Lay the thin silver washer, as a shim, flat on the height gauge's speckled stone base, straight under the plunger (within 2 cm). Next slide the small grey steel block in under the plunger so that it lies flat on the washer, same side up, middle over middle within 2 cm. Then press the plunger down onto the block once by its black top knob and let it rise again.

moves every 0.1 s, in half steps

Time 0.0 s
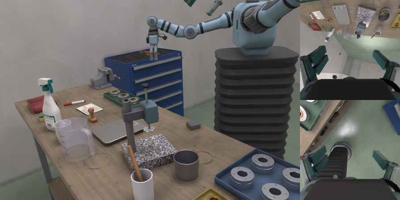C521 R505581650500600500516500599120e561543641 L542506483432573494540529413120e623495458

L500500500500500500460
L494508505508500497460
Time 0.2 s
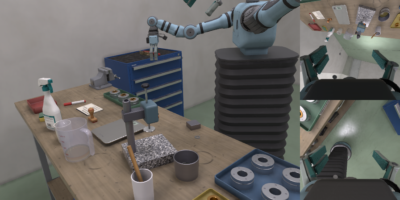C521 R505581650500600500516500599120e561543641 L542506483432573494540529413118e623496458

L481520511517500490460
L464542519531498482460
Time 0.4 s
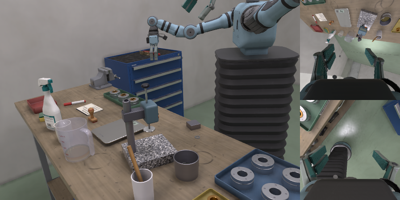C521 R505581650500600500516500599120e561543641 L539509484436577500542535416075e621496458

L447562526546494474460
L439578532554492473460
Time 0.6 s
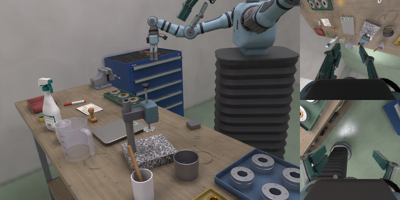C521 R505581650500600500516500599120e561543641 L533516487444582513548545424045e616496457

L438586533557490473467
R500500500 L438590533558488475500
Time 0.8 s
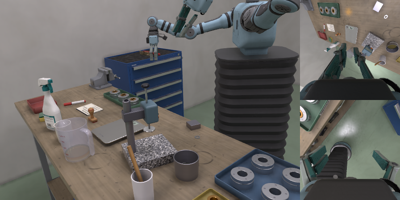C521 R505581650500600500516500599120e561543641 L526526491452583529555555437020e608501456

L442588532558486478500
L446590532560484481500
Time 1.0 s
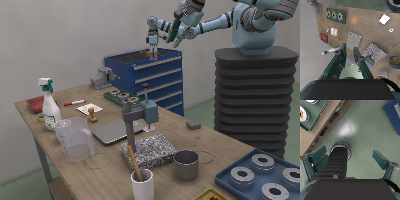C521 R505581650500600500516500599120e561543641 L520536494457578545563561453020e603506455

L446592532563482484500e458602493
L446590532562480487500e477568499
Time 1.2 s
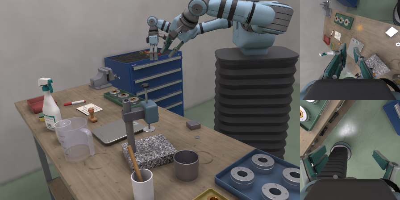C521 R505581650500600500516500599120e561543641 L517543496458572556568566466020e598517454

L450590527562476490500e487564502
L461584521560472494500e498564501
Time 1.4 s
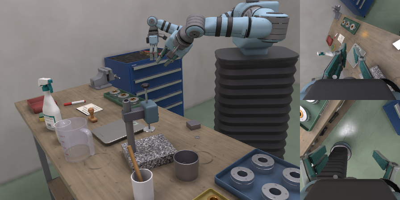C521 R505581650500600500516500599120e561543641 L511555500455556570573568493020e596523454

Re500500500 L467586519560468494500e506590505
L475582516555464494500
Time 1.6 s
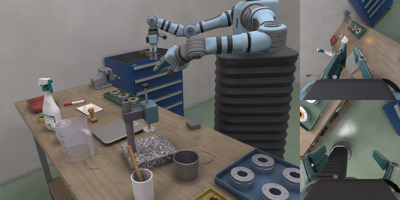C521 R505581650500600500516500599120e561541641 L508564502448541575574565515020e597532455

L479588515554458493500
L483576510547452490500
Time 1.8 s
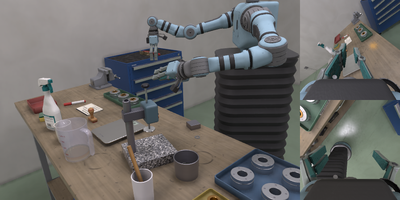C521 R505581650500600500516500599120e561543641 L505572503438528573572558539020e599543456

L492574506541446488500
L500568500534442485500
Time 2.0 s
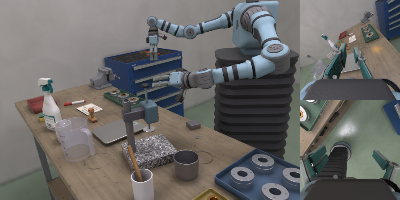C521 R505581650500600500516500599120e561543641 L505578504429522567567550555020e603550458

L506564495529440479500
L516560491523442473500
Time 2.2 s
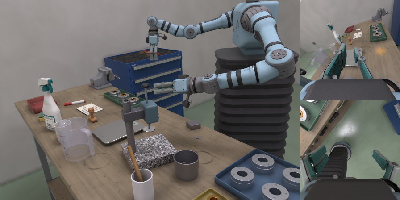C521 R505581650500600500516500599120e561542641 L505586503415521548553536577020e608555459

L522556486519444469500
L530554483515448467500
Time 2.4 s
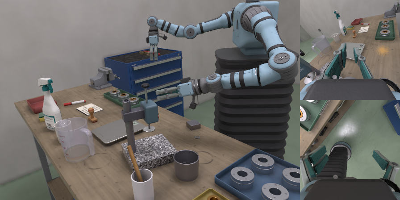C521 R505581650500600500516500599120e561542641 L508592502410529532539525589020e612558461

L536554481514450462500
L545558480514452458500
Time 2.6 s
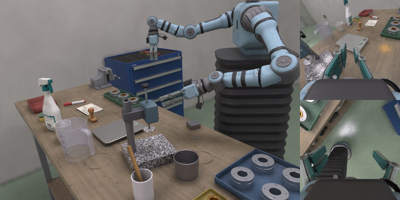C521 R505581650500600500516500599120e561542641 L512598500410540517525515596020e615561462

L552560479513454456500
L559560479513456456500
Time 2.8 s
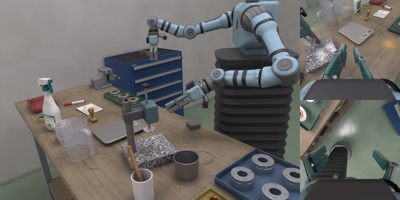C521 R505581650500600500516500599120e561542641 L518605497415553505510507599020e617564464

L564562476514458455500
L567564473513458453500
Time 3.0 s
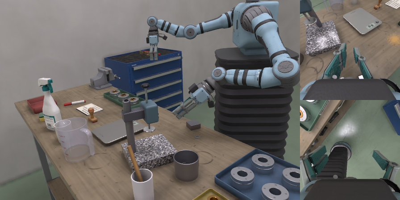C521 R505581650500600500516500599120e561542641 L525611495425566495495501600020e619566465

L570562471510458456500
L560548476507466465500
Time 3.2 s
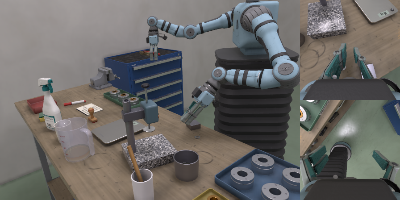C521 R505581650500600500516500599120e561543641 L532617492436576488481500598020e620568467

L541532485505476476500
L523518491504486485500
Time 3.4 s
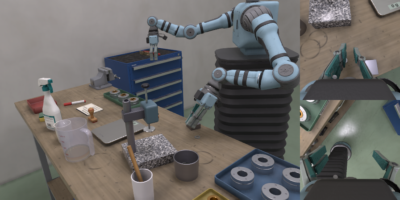C521 R505581650500600500516500599120e561543641 L536621491443581485474499596020e620569468

L508506494
L500500497499498498500
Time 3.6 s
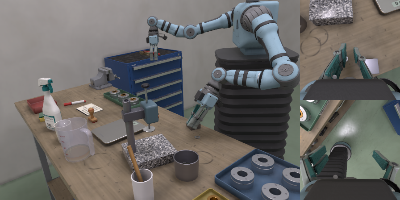C521 R505581650500600500516500599120e561543641 L537621490445582485473500596020e620569468

hold
hold
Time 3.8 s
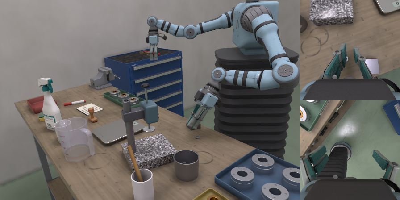C521 R505581650500600500516500599120e561543641 L537621490445582484472500596020e620570468

L497502500
L493514498
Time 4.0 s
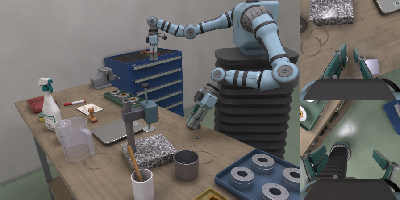C521 R505581650500600500516500599120e561543641 L536621490445582484472500596020e620570469

L491526494
L490534493
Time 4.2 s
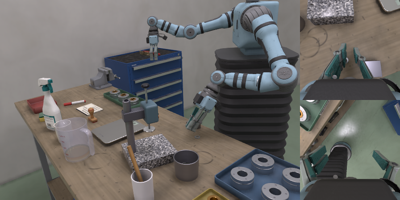C521 R505581650500600500516500599120e561543641 L535625490445582484472500596020e620572471

L491536494500500500500
L495530496
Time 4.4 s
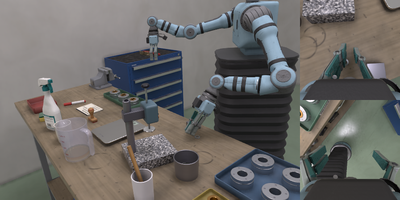C521 R505581650500600500516500599120e561543641 L534629489445582484472500596020e621575473

L499520498
L500514500
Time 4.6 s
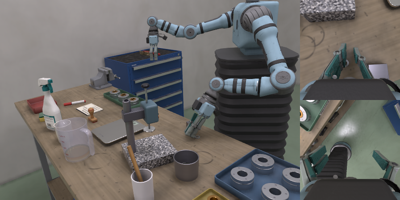C521 R505581650500600500516500599120e561543641 L534631489445582484472500596020e621577475

L501510502
hold
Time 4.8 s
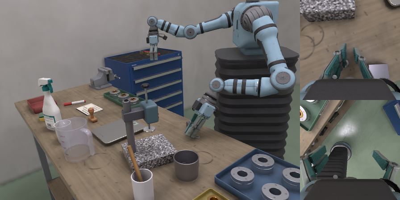C521 R505581650500600500516500599120e561543641 L534631489444582484472500596021e621577476

L500506500
hold
hold
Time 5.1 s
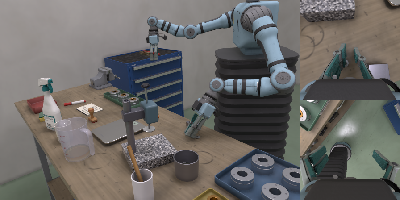C521 R505581650500600500516500599120e561543641 L534631489444581483473501596021e621578476

L510504503
L521502505
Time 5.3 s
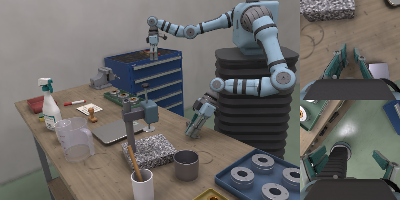C521 R505581650500600500516500599120e561543641 L535631490444581483473501596020e622577476

L533502508
L539502509
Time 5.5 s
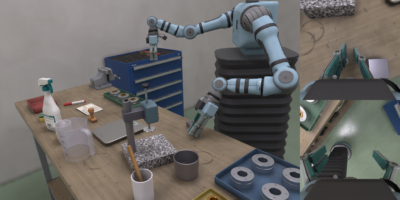C521 R505581650500600500516500599120e561542641 L539631490444581484472501596020e624576475

L543502511
L544502513
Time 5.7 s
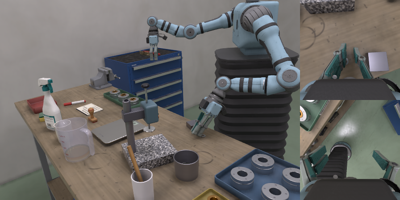C521 R505581650500600500516500599120e561542641 L543631492444581484472500596020e627575475

L544502513
L543502511
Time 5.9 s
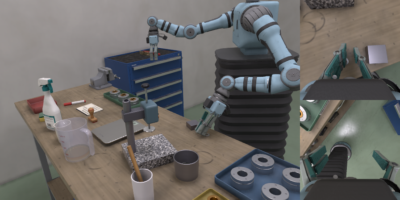C521 R505581650500600500516500599120e561542641 L548631493444581484472500596020e631574475

L537502510
L530500508
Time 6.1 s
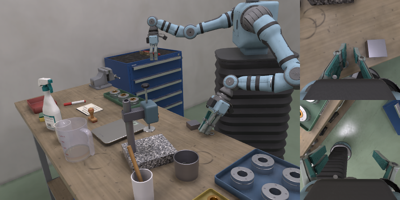C521 R505581650500600500516500599120e561542641 L551631494444581484472500596020e634573475

L515490504
L504480502
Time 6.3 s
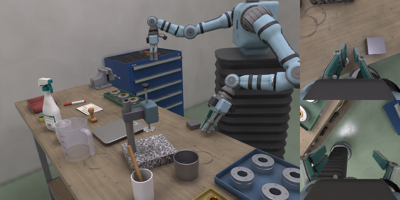C521 R505581650500600500516500599120e561542641 L552629494444582484472500596020e636572474

L499484498
hold
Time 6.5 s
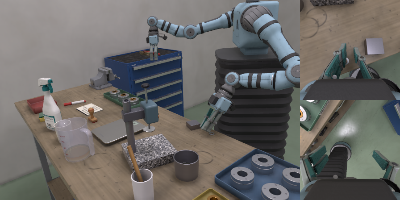C521 R505581650500600500516500599120e561543641 L552628494445582484472500596020e634570472

hold
hold
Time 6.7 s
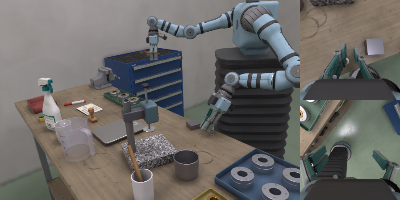C521 R505581650500600500516500599120e561543641 L552628494445582484472500596020e634570472

L502500503496508495540
L505500504493518490500
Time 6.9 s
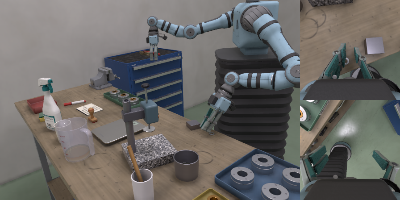C521 R505581650500600500516500599120e561543641 L552628494446582484474501597024e634570472

L508502504489532485500
L511504502486542481500
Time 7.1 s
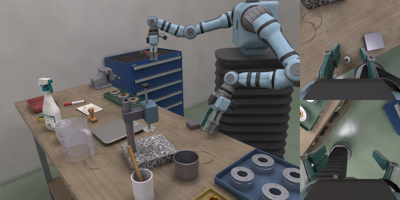C521 R505581650500600500516500599120e561543641 L553628495449585488489508599061e632568470

L512504503483546477500
L512504503482548476500
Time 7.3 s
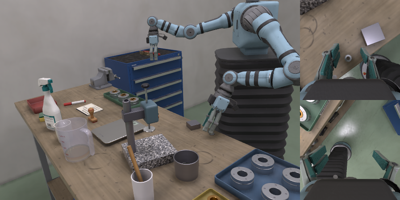C521 R505581650500600500516500599120e561543641 L555629495454589490507514599060e630566467

L511504505482548476500
L512504503482548476500
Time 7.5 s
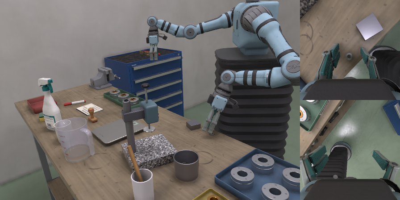C521 R505581650500600500516500599120e561543641 L556629495459591492522518596060e627565466

L514504505482548476500
L514502505482548476500
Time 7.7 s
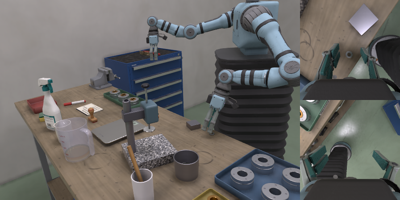C521 R505581650500600500516500599120e561543641 L557630496468594492544522587060e625566466

L514504505482546476500
L512504503482548476500
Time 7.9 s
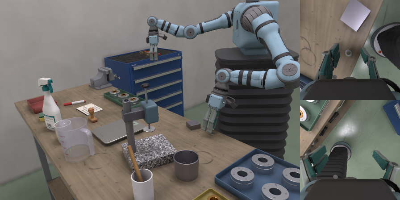C521 R505581650500600500516500599120e561543641 L559630496475596491561523576060e624569468

L511504505483544477500
L510506503487536482500
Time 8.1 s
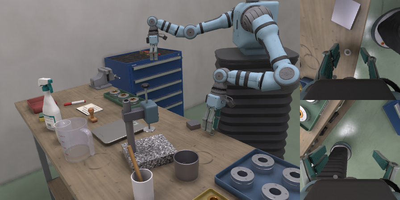C521 R505581650500600500516500599120e561543641 L560631497481598489573522564060e623572471

L506516501492524489500
L503524500495510496500
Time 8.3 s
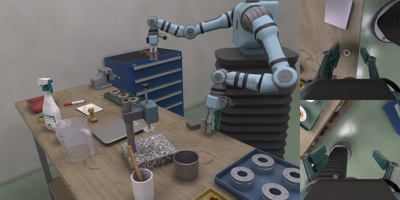C521 R505581650500600500516500599120e561543641 L560633497483598488579520558060e622575474

L501522502497502500500
L500514500
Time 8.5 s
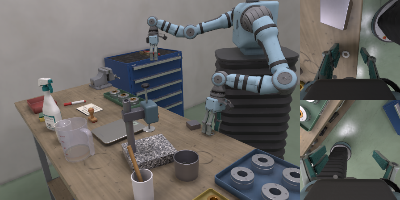C521 R505581650500600500516500599120e561543641 L560635497483598488579521558060e624578477

L500506500
hold
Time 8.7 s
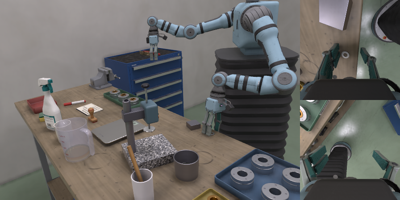C521 R505581650500600500516500599120e561543641 L560635497483598487579521558061e624578477

hold
L505500504
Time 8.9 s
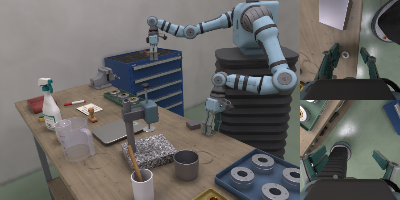C521 R505581650500600500516500599120e561543641 L560635497483598487579521558060e624578477

L510500507
L518500514
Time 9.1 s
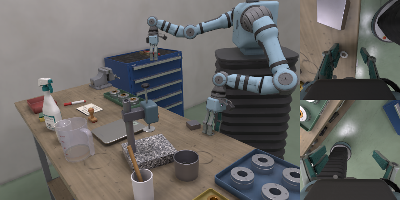C521 R505581650500600500516500599120e561543641 L561635498483598487579521558061e625579478

L523500518
L522500516
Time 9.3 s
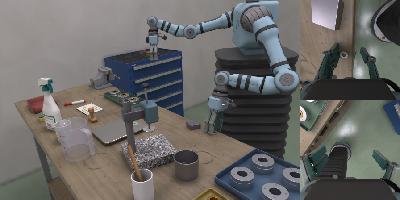C521 R505581650500600500516500599120e561542641 L564635500483598487579521558060e627580480

L515500511
L506498501502500496500
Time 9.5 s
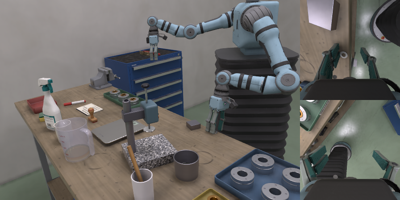C521 R505581650500600500516500599120e561542641 L566635501483598487579521558060e629580481

L496494491505500494500
L492494486505500494500
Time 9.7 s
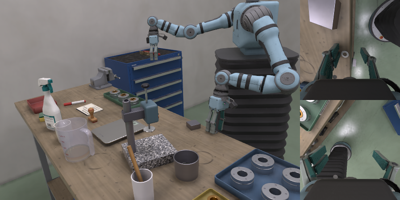C521 R505581650500600500516500599120e561543641 L565635500485598489579518558060e627579478

L495496486504500495500
hold
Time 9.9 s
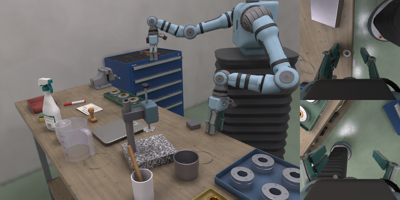C521 R505581650500600500516500599120e561543641 L564634499487599490579516559060e625576476

hold
hold
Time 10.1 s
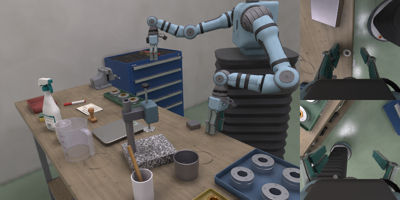C521 R505581650500600500516500599120e561543641 L565634498487599491579516559060e625576475

hold
L500500500500500500461
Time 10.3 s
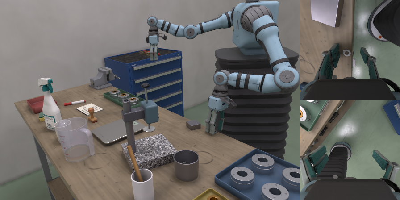C521 R505581650500600500516500599120e561543641 L565634499487599490579516559060e625576475

hold
hold
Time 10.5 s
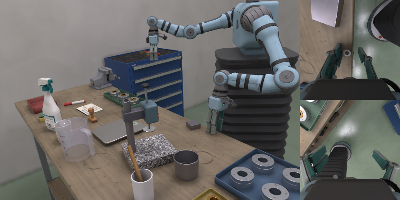C521 R505581650500600500516500599120e561543641 L564634498487599490579516558039e625576475

hold
hold
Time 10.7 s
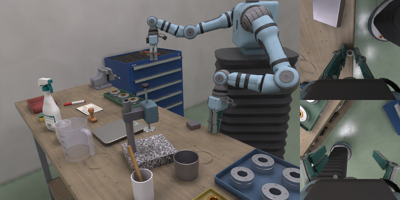C521 R505581650500600500516500599120e561543641 L564634498487599490579517558023e624576475

L504502502502500499497
hold
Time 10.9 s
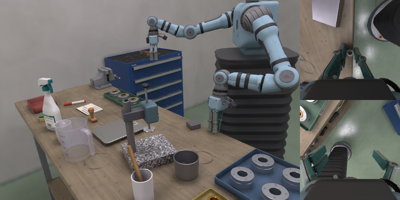C521 R505581650500600500516500599120e561543641 L564634498487599490579516558023e624576475

hold
hold
hold
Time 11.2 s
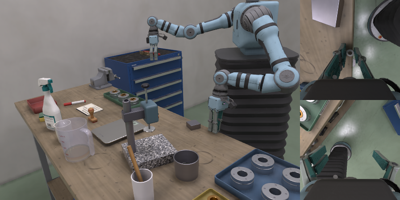C521 R505581650500600500516500599120e561543641 L565634499487599491580516558023e624576475

L499484498500498503500
L495464496496492508500
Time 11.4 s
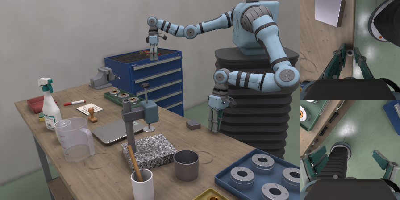C521 R505581650500600500516500599120e561543641 L564631498485598490578518559023e624575474

L478456487495480516500
L460456475493468525500
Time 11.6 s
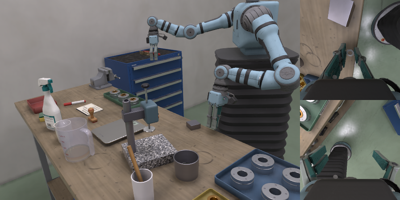C521 R505581650500600500516500599120e561542641 L561627497480597486572524565023e623572471

L448462469494462529500
L441466466495460534500
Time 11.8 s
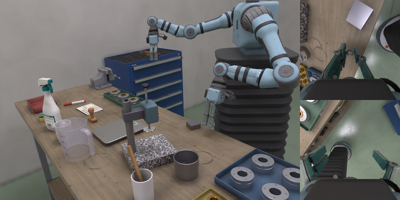C521 R505581650500600500516500599120e561543641 L556623493472594481558533574023e621570469

L438476466498460534500
L436482467499462536500
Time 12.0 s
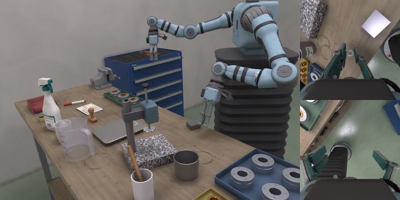C521 R505581650500600500516500599120e561543641 L549621489464590475543539582023e619570469

L434486467501462539500
L432486468502464540500
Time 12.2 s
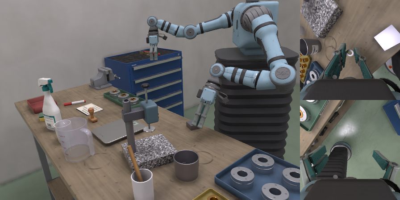C521 R505581650500600500516500599120e561543641 L542619486456585471525543587023e618572470

L432486468503466542500
L435486468506468542500
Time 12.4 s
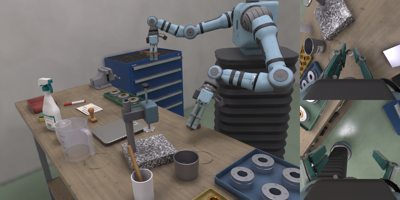C521 R505581650500600500516500599120e561543641 L535618482448578466508544589023e617574473

L435484468508470541500
L434484467509470543500
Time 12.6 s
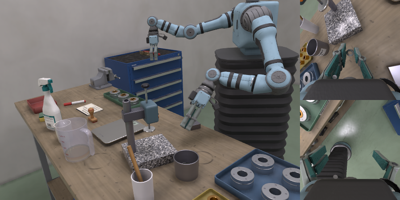C521 R505581650500600500516500599120e561543641 L527617479441572462492541591023e616576474

L435486468512472543500
L434486467518472541500
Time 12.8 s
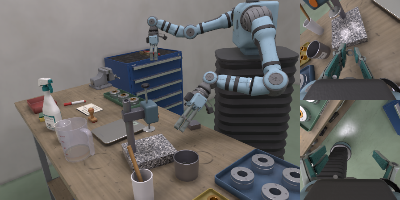C521 R505581650500600500516500599120e561543641 L520615475435564459477534591023e614578476

L430494465523472535500
L434504464526476526500
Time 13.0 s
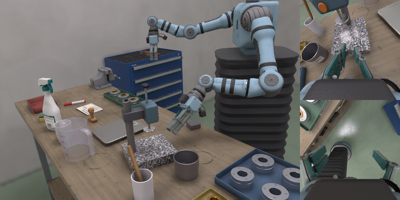C521 R505581650500600500516500599120e561543641 L513615471432561459464522591023e611579478

L449508471519484516500
L463506480510492507500
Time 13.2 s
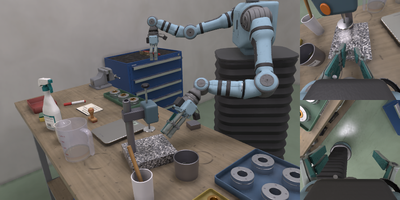C521 R505581650500600500516500599120e561543641 L508616468432561459459515590023e606580479

L480502490
L496500498
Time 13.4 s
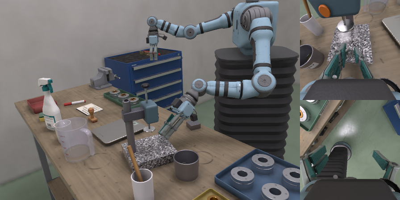C521 R505581650500600500516500599120e561543641 L506617467432561459459514590023e604580480

hold
hold
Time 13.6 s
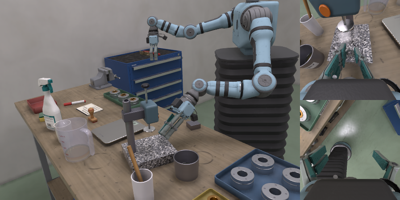C521 R505581650500600500516500599120e561543641 L506617467432560459459514590023e604580480

L487502492
L474506484
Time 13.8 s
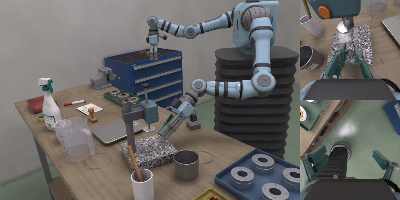C521 R505581650500600500516500599120e561543641 L504617466432560459459514590023e604580480

L462510478
L455512476
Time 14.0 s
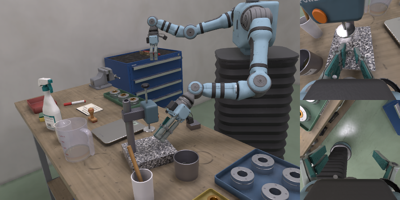C521 R505581650500600500516500599120e561543641 L500618464432561459459514590023e600580481

L459512478
L471512484
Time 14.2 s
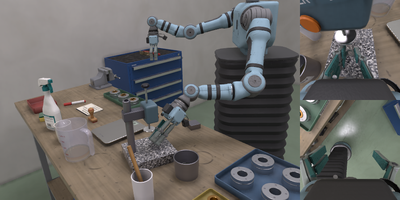C521 R505581650500600500516500599120e561543641 L496620462432561459459514590023e596581483

L487508492
L496506498
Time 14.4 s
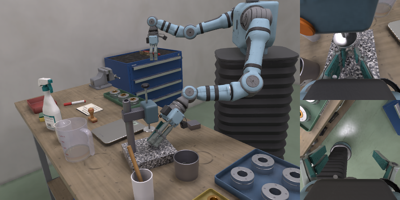C521 R505581650500600500516500599120e561543641 L494621461432561459459514590023e594581484

L500504500
hold
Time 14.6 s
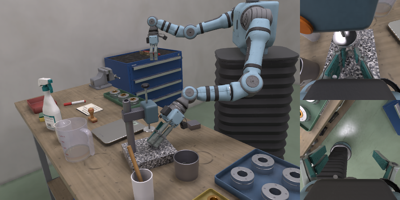C521 R505581650500600500516500599120e561543641 L494621461432560459459514590023e594581485

hold
L502498499500500500513
hold
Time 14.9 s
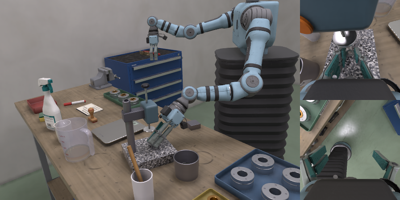C521 R505581650500600500516500599120e561543641 L494621461432560459459514590023e594581484

L500498500
hold
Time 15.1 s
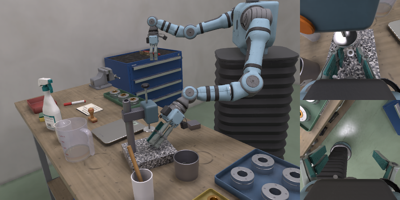C521 R505581650500600500516500599120e561543641 L495621461432560459459514590036e594581484

hold
hold
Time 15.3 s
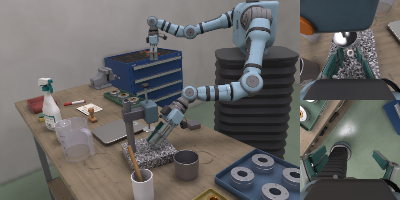C521 R505581650500600500516500599120e561543641 L494621461432560459459514590036e594581484

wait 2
L513492508500500500540
L530484518
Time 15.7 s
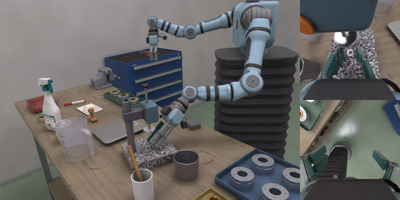C521 R505581650500600500516500599120e561543641 L495620461432560459459514590037e595581484

L551480529501500502500
L567478540503502500500
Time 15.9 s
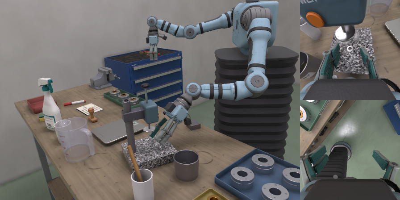C521 R505581650500600500516500599120e561542641 L500618464431560459458514590068e600580482

L575482552504504499500
L575488559507504500500
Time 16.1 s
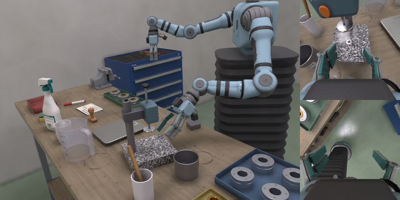C521 R505581650500600500516500599120e561542641 L506616468431560460459513590076e607579478

L574492567509504499500
L570496572508504497500
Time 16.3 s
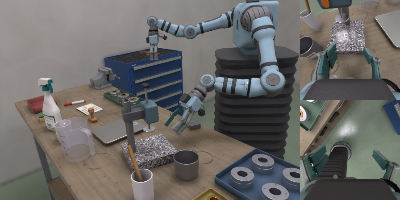C521 R505581650500600500516500599120e561542641 L517615477430562463461510591076e613579477

L567498572508504497500
L567500572508504497500
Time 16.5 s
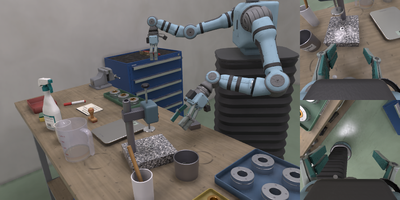C521 R505581650500600500516500599120e561542641 L524614484430563466462508592076e619581480

L571504574508504497500
L571510574509504499500
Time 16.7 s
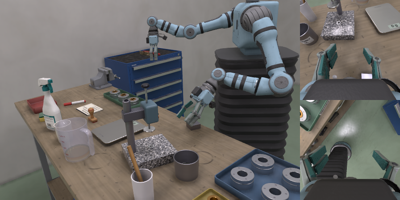C521 R505581650500600500516500599120e561542641 L531614492431565468463506593076e625584485

L570516572510504497500
L569518574509504496500
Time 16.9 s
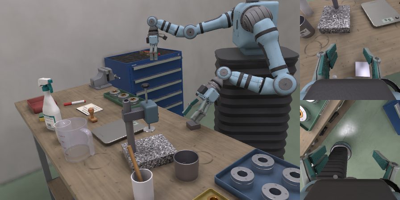C521 R505581650500600500516500599120e561542641 L539616500430566471465503593076e633587493

L566518570508504497500
L559516564506504498500
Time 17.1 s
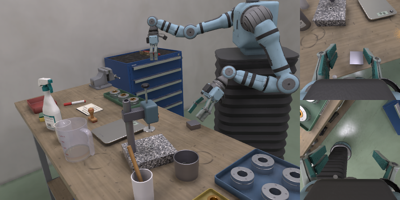C521 R505581650500600500516500599120e561542641 L544617505431567473466502594076e642588505

L545512549
L530508530
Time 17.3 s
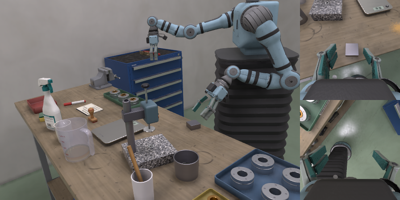C521 R505581650500600500516500599120e561542641 L550619512431568475466501594076e649588515

L515504514
hold
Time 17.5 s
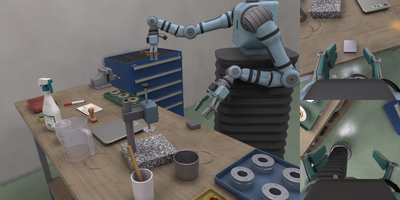C521 R505581650500600500516500599120e561542641 L553619515431568475467501594076e651587519

L500502500
hold
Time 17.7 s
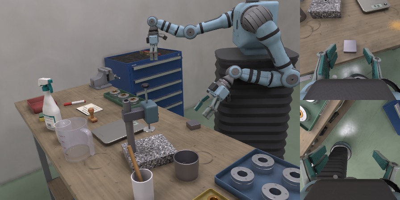C521 R505581650500600500516500599120e561543641 L553619515431568475467501594076e651587519

L497502500
L490512497
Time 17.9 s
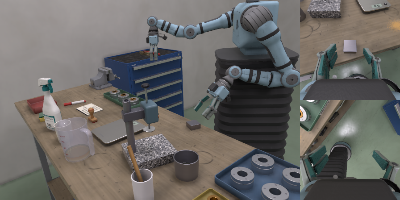C521 R505581650500600500516500599120e561543641 L552620514431568475467500594076e651587519

L482524493
L476532490500502500500
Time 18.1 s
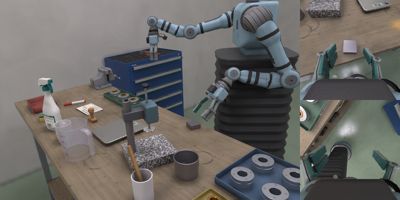C521 R505581650500600500516500599120e561543641 L551622514431568475467500594076e649588517

L470538490
L476530490
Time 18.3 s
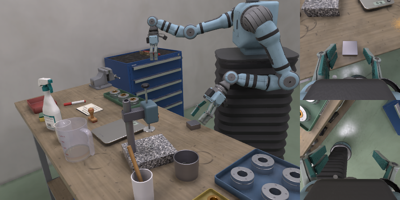C521 R505581650500600500516500599120e561543641 L547626513431568476468500595076e646589514

L485520493
L490512497
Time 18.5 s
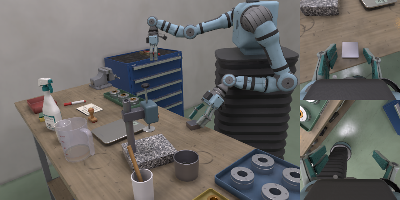C521 R505581650500600500516500599120e561543641 L546628512431568476468500595076e644590513

L492510499
L496506498
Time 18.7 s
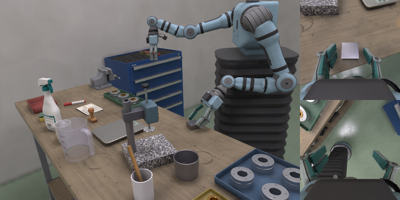C521 R505581650500600500516500599120e561543641 L544630512431568476468500595076e643590513

hold
hold
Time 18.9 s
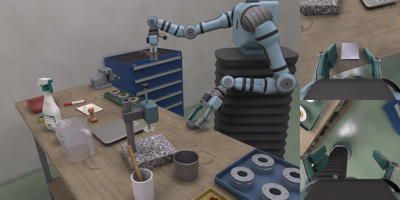C521 R505581650500600500516500599120e561543641 L544630511431568476468500595076e643590512

hold
L501500502500500500460
hold
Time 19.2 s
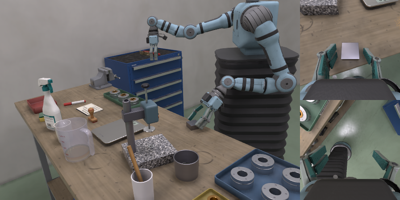C521 R505581650500600500516500599120e561543641 L544630511431568476468500595076e643590513

L500500500
hold
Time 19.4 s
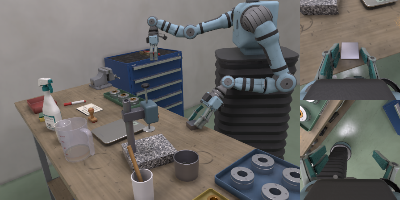C521 R505581650500600500516500599120e561543641 L544630512431568476468500595051e643590513

hold
hold
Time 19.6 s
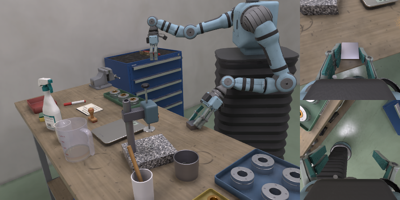C521 R505581650500600500516500599120e561543641 L544630512431568476468500595050e643590513

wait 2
L500482500
L500462500
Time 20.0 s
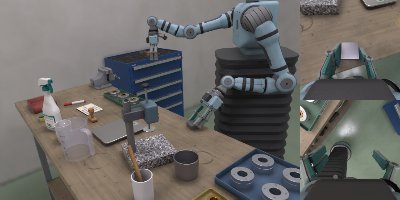C521 R505581650500600500516500599120e561543641 L544629511431568476468500595050e643590512

L495434496501498502500
L488416487500494503500
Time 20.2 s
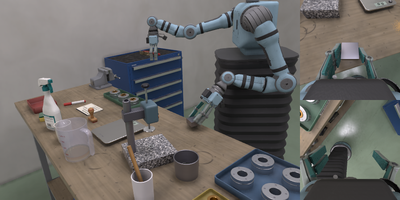C521 R505581650500600500516500599120e561543641 L544623511432569476467500594050e642590511

L469438461500490503500
L446470433500488503500
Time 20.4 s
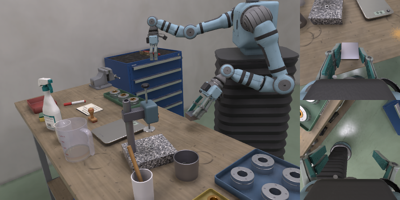C521 R505581650500600500516500599120e561542641 L542616508432569474464500593050e636591505

L434490417498488501500
L434492412498488501500
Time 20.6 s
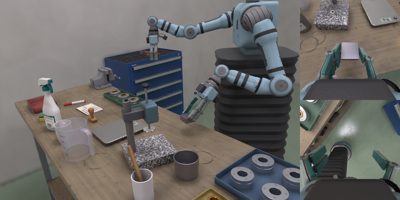C521 R505581650500600500516500599120e561543641 L535616499434569471460500592050e627588492

L439492416497488502500
L439492416497488502500
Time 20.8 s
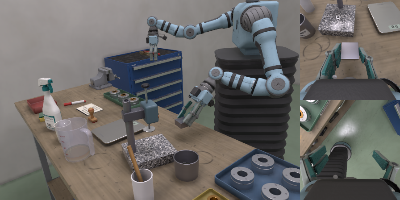C521 R504581650500600500516500599120e561543641 L528616490435569468456500590050e620583483

L441492422500490503500
L440492425500490503500
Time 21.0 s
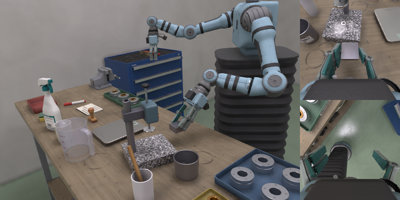C521 R505581650500600500516500599120e561543641 L521616481436569466453500588050e613579478

L438496432498492501500
L437498444498494501500
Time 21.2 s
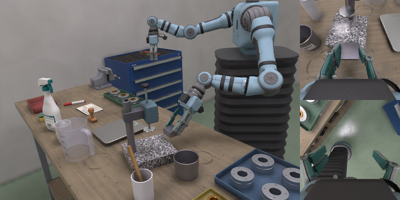C521 R505581650500600500516500599120e561543641 L514616473437569464450500587050e607577476

L450498462
L466498478
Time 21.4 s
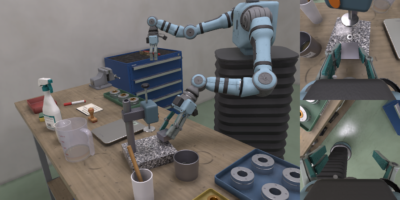C521 R505581650500600500516500599120e561543641 L508617468438569463449500586050e603577477

L488496494
hold
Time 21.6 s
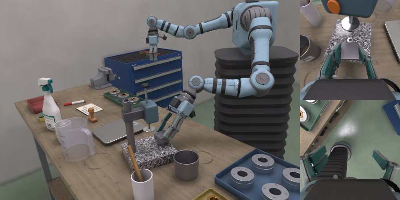C521 R504581650500600500516500599120e561543641 L506617467438569463449500586050e601577477

hold
hold
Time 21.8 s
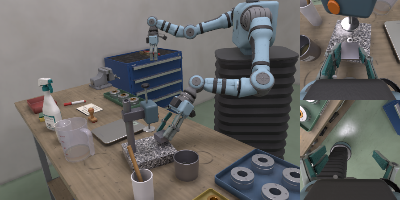C521 R505581650500600500516500599120e561543641 L506616467438569463449500586050e601578477

hold
L500498503498500501500
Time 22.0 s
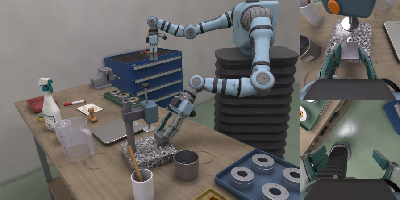C521 R505581650500600500516500599120e561543641 L506616467437569463449500586050e601578477

L490500497
L478500487
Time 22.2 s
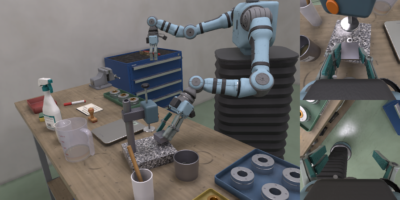C521 R505581650500600500516500599120e561543641 L505617467437568462449500586050e601578478

L465502479
L458502476
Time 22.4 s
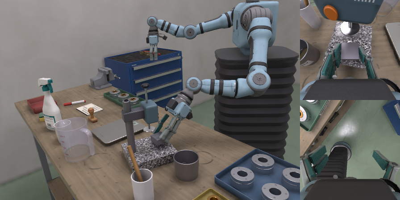C521 R505581650500600500516500599120e561543641 L502618464438569463449500586050e597578479

L459502478
L471500484
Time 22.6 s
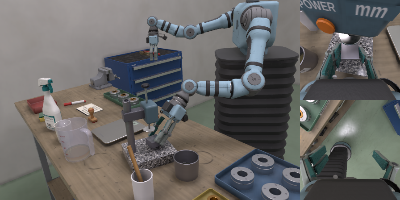C521 R505581650500600500516500599120e561543641 L497618462438569463449500586050e593578481

L484502492
L493504498
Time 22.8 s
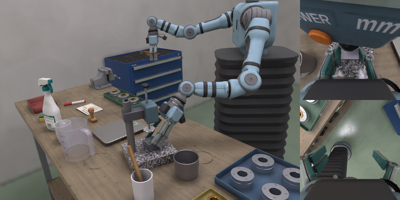C521 R504581650500600500516500599120e561543641 L494619460438569463449500586050e591578482

L500502500
hold
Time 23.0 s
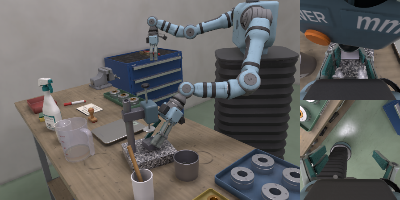C521 R505581650500600500516500599120e561543641 L494620460437568462449500586050e591578483

hold
hold
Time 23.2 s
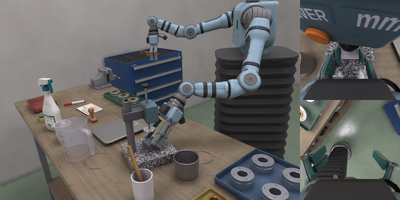C521 R505581650500600500516500599120e561543641 L494620460437568462449500586050e591578483

L500498500
hold
hold
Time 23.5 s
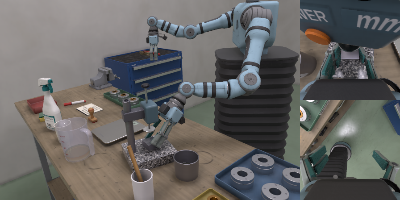C521 R505581650500600500516500599120e561543641 L494620460437568462449500586050e591578483

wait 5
L501498502500500500518
L500500500
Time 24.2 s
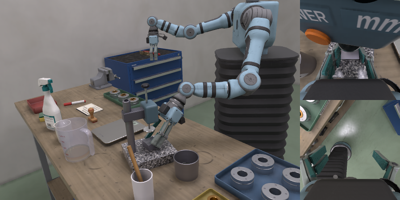C521 R505581650500600500516500599120e561543641 L494619460437568462449500586051e591578483

hold
hold
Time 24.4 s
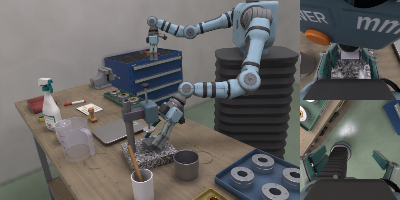C521 R505581650500600500516500599120e561543641 L494620460437568462449500586068e590578483

hold
L507498502
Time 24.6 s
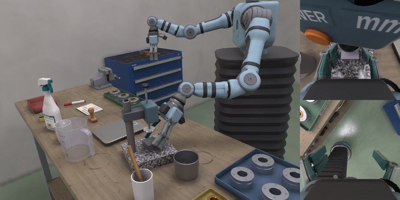C521 R505581650500600500516500599120e561543641 L494620460437568462449500586068e590578483

L513494508
L522490513
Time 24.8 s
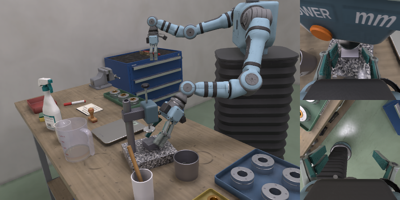C521 R505581650500600500516500599120e561543641 L496619461437568462449500586068e592578482

L530488518
L542484524
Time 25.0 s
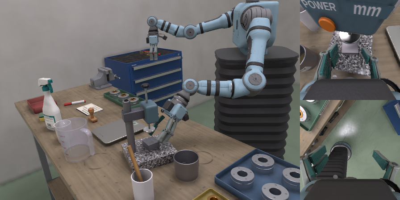C521 R505581650500600500516500599120e561542641 L499617464437568462449500586068e595578481

L552482531
L552484531
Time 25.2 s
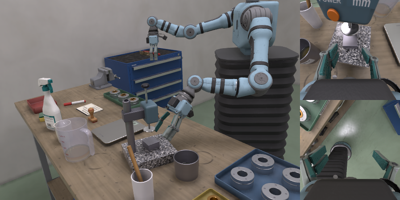C521 R505581650500600500516500599120e561542641 L504616466437568462449500586068e600578478

L538490522
L521494512
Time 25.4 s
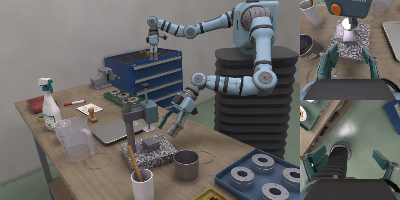C521 R505581650500600500516500599120e561542641 L509614469437568462449500586068e603577476

hold
hold
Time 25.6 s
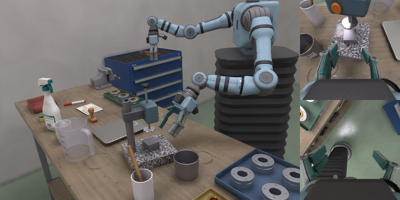C521 R505581650500600500516500599120e561542641 L509614469437568462449500586068e604577476

L500498500500500500460
L498482501500500500460
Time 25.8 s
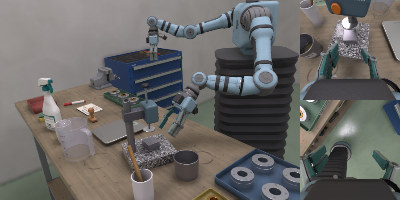C521 R505581650500600500516500599120e561543641 L509614469437568462449500586058e604576476

L497462500500500500460
L493436498502500499460
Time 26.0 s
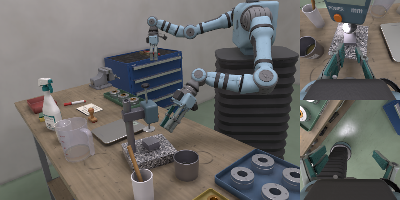C521 R505581650500600500516500599120e561543641 L509609469437568462449500586021e603575474

L490416497503500498469
L489404498502500496500
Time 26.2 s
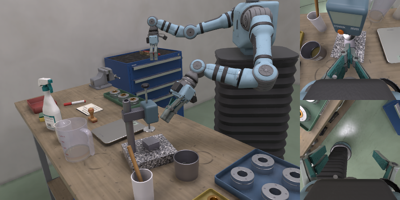C521 R505581650500600500516500599120e561543641 L508599469438569463449499586000e600569470

L489402498502500496500
L488402497502500496500
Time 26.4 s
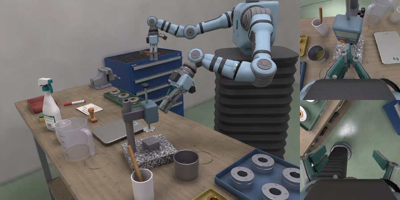C521 R505581650500600500516500599120e561543641 L507588469439570464449500586000e596563467

L488398494502500496500
L490400493502500496500
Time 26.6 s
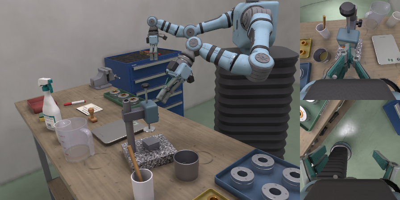C521 R505581650500600500516500599120e561543641 L506578468440571464449500586000e592558464

L490398493502500496500
L490398493502500496500
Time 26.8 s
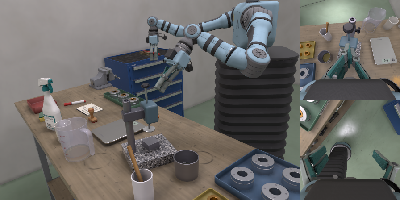C521 R505581650500600500516500599120e561543641 L505570468441573465449500586000e588553464

L486404491500500497500
L469420481500500497500
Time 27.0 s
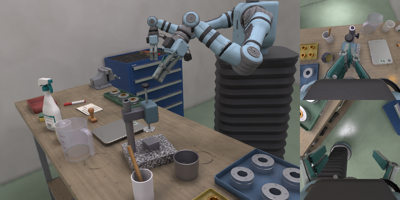C521 R505581650500600500516500599120e561543641 L503557466442574466449500586000e582551466

L448444473
L436474467
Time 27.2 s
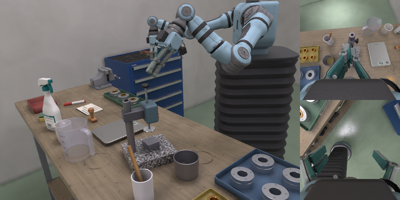C521 R505581650500600500516500599120e561543641 L497552463443575467449499586000e574551471

L438500466
L458522476
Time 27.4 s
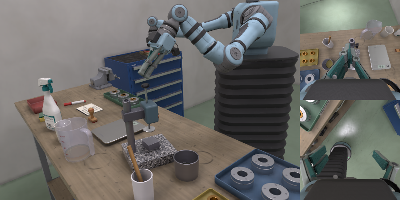C521 R505581650500600500516500599120e561543641 L491554459443575467449500586000e568551475

L482538489
L499544498
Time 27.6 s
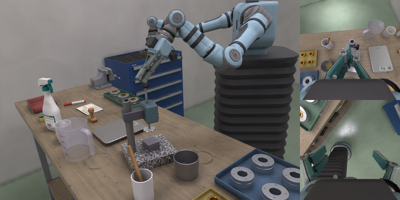C521 R505581650500600500516500599120e561543641 L489558459443575466449500586000e569552476

L503544500
L501542502
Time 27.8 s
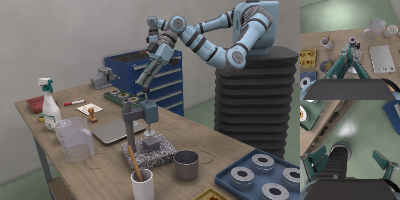C521 R505581650500600500516500599120e561543641 L490562459442574466449500586000e571555475

L500540500
L500532500
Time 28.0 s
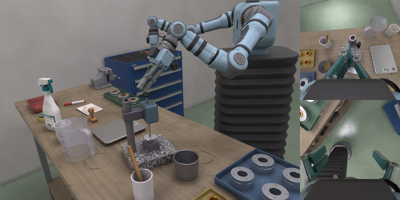C521 R505581650500600500516500599120e561543641 L490566459442574465449500586000e573556475

L500522500
L500516500
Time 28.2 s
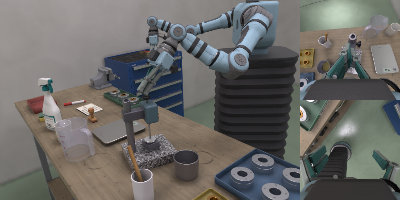C521 R505581650500600500516500599120e561543641 L490568459442574466449500586000e574557475

L500512500
hold
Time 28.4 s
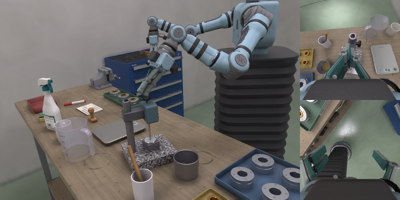C521 R505581650500600500516500599120e561543641 L490569459442574466449500586000e574558475

hold
hold
L500492500
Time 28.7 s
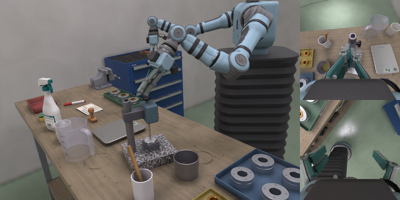C521 R505581650500600500516500599120e561543641 L490569459442574465449500586000e574558475

L500476500
L500460500
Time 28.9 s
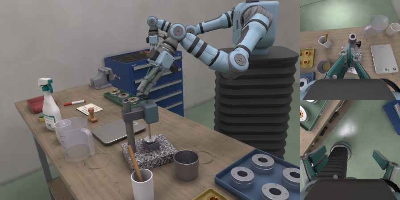C521 R505581650500600500516500599120e561543641 L490567459442574466449500586000e573557475

L500450500
L500446500
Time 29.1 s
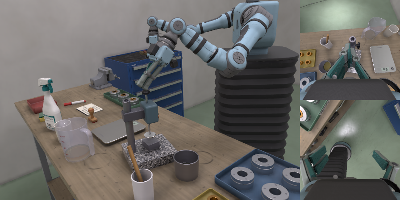C521 R505581650500600500516500599120e561543641 L490562459442574466449500586000e571555475

L501448502
L504458502
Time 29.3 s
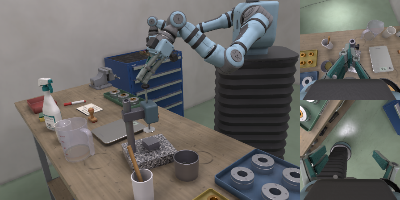C521 R505581650500600500516500599120e561543641 L490556459442574466449500586000e569552476

L504470502
L503484500
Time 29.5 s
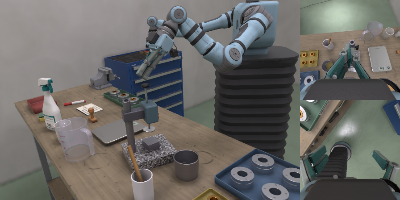C521 R505581650500600500516500599120e561543641 L490553459442574466449500586000e568551476

hold
hold
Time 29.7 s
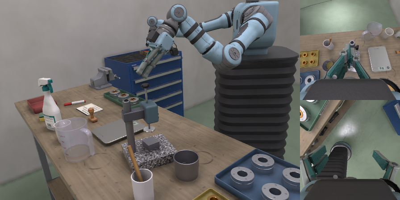C521 R505581650500600500516500599120e561543641 L490552459442574466449500586000e567551476

hold
L514498509500500500540
L531498519500500500540
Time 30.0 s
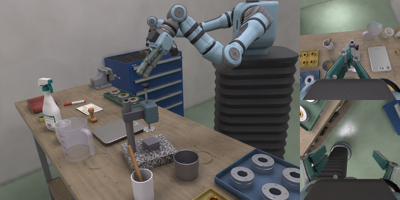C521 R505581650500600500516500599120e561543641 L491552460442574466449500586000e568551476

L551496529500500500540
L566500536502500499540
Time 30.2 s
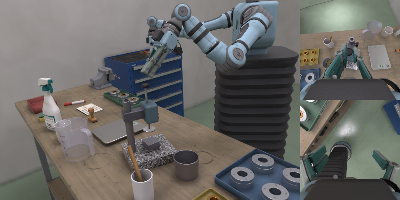C521 R505581650500600500516500599120e561542641 L496552463442574465449500586025e572551473

L571514540502500499540
L564528537502500496540
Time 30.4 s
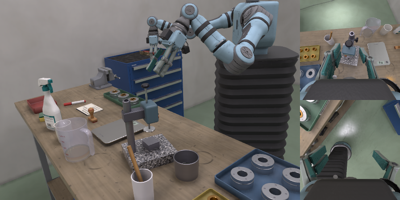C521 R505581650500600500516500599120e561542641 L504553467441573465448500586062e578550468

L550528528502502496528
L533522518
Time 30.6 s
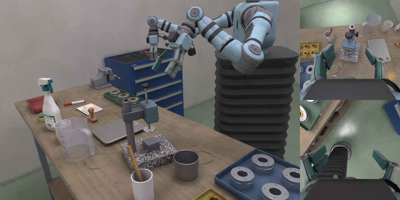C521 R505581650500600500516500599120e561542641 L509556470441573464449501586090e584548464

L514512509
L505504504
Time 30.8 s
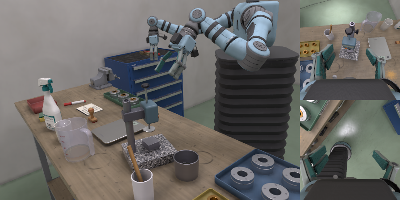C521 R505581650500600500516500599120e561542641 L511557471442573465449500586090e586547462

hold
hold
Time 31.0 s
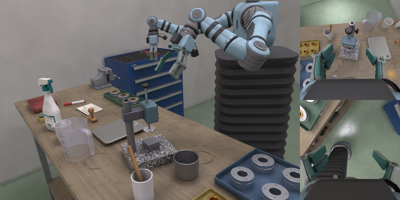C521 R505581650500600500516500599120e561542641 L511557472442574466449500586090e586547462

hold
hold
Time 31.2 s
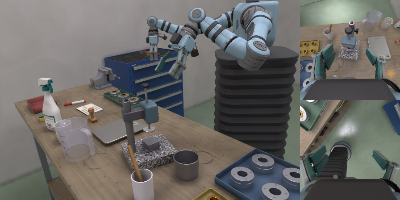C521 R505581650500600500516500599120e561543641 L511557472442574466449500586090e586546462

hold
hold
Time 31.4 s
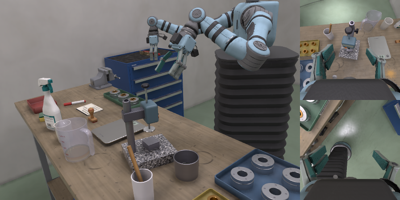C521 R505581650500600500516500599120e561543641 L511557472442574466449500586090e586546462

hold
hold
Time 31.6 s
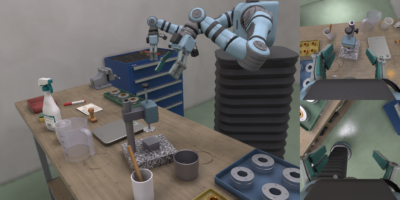C521 R505581650500600500516500599120e561543641 L511557472442574466449500586090e586546462

hold
hold
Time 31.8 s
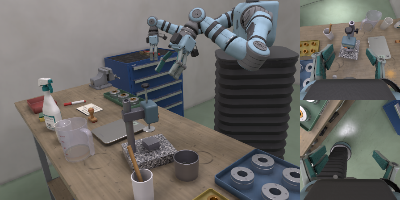C521 R505581650500600500516500599120e561543641 L511557472442574466449500586090e586546462

done
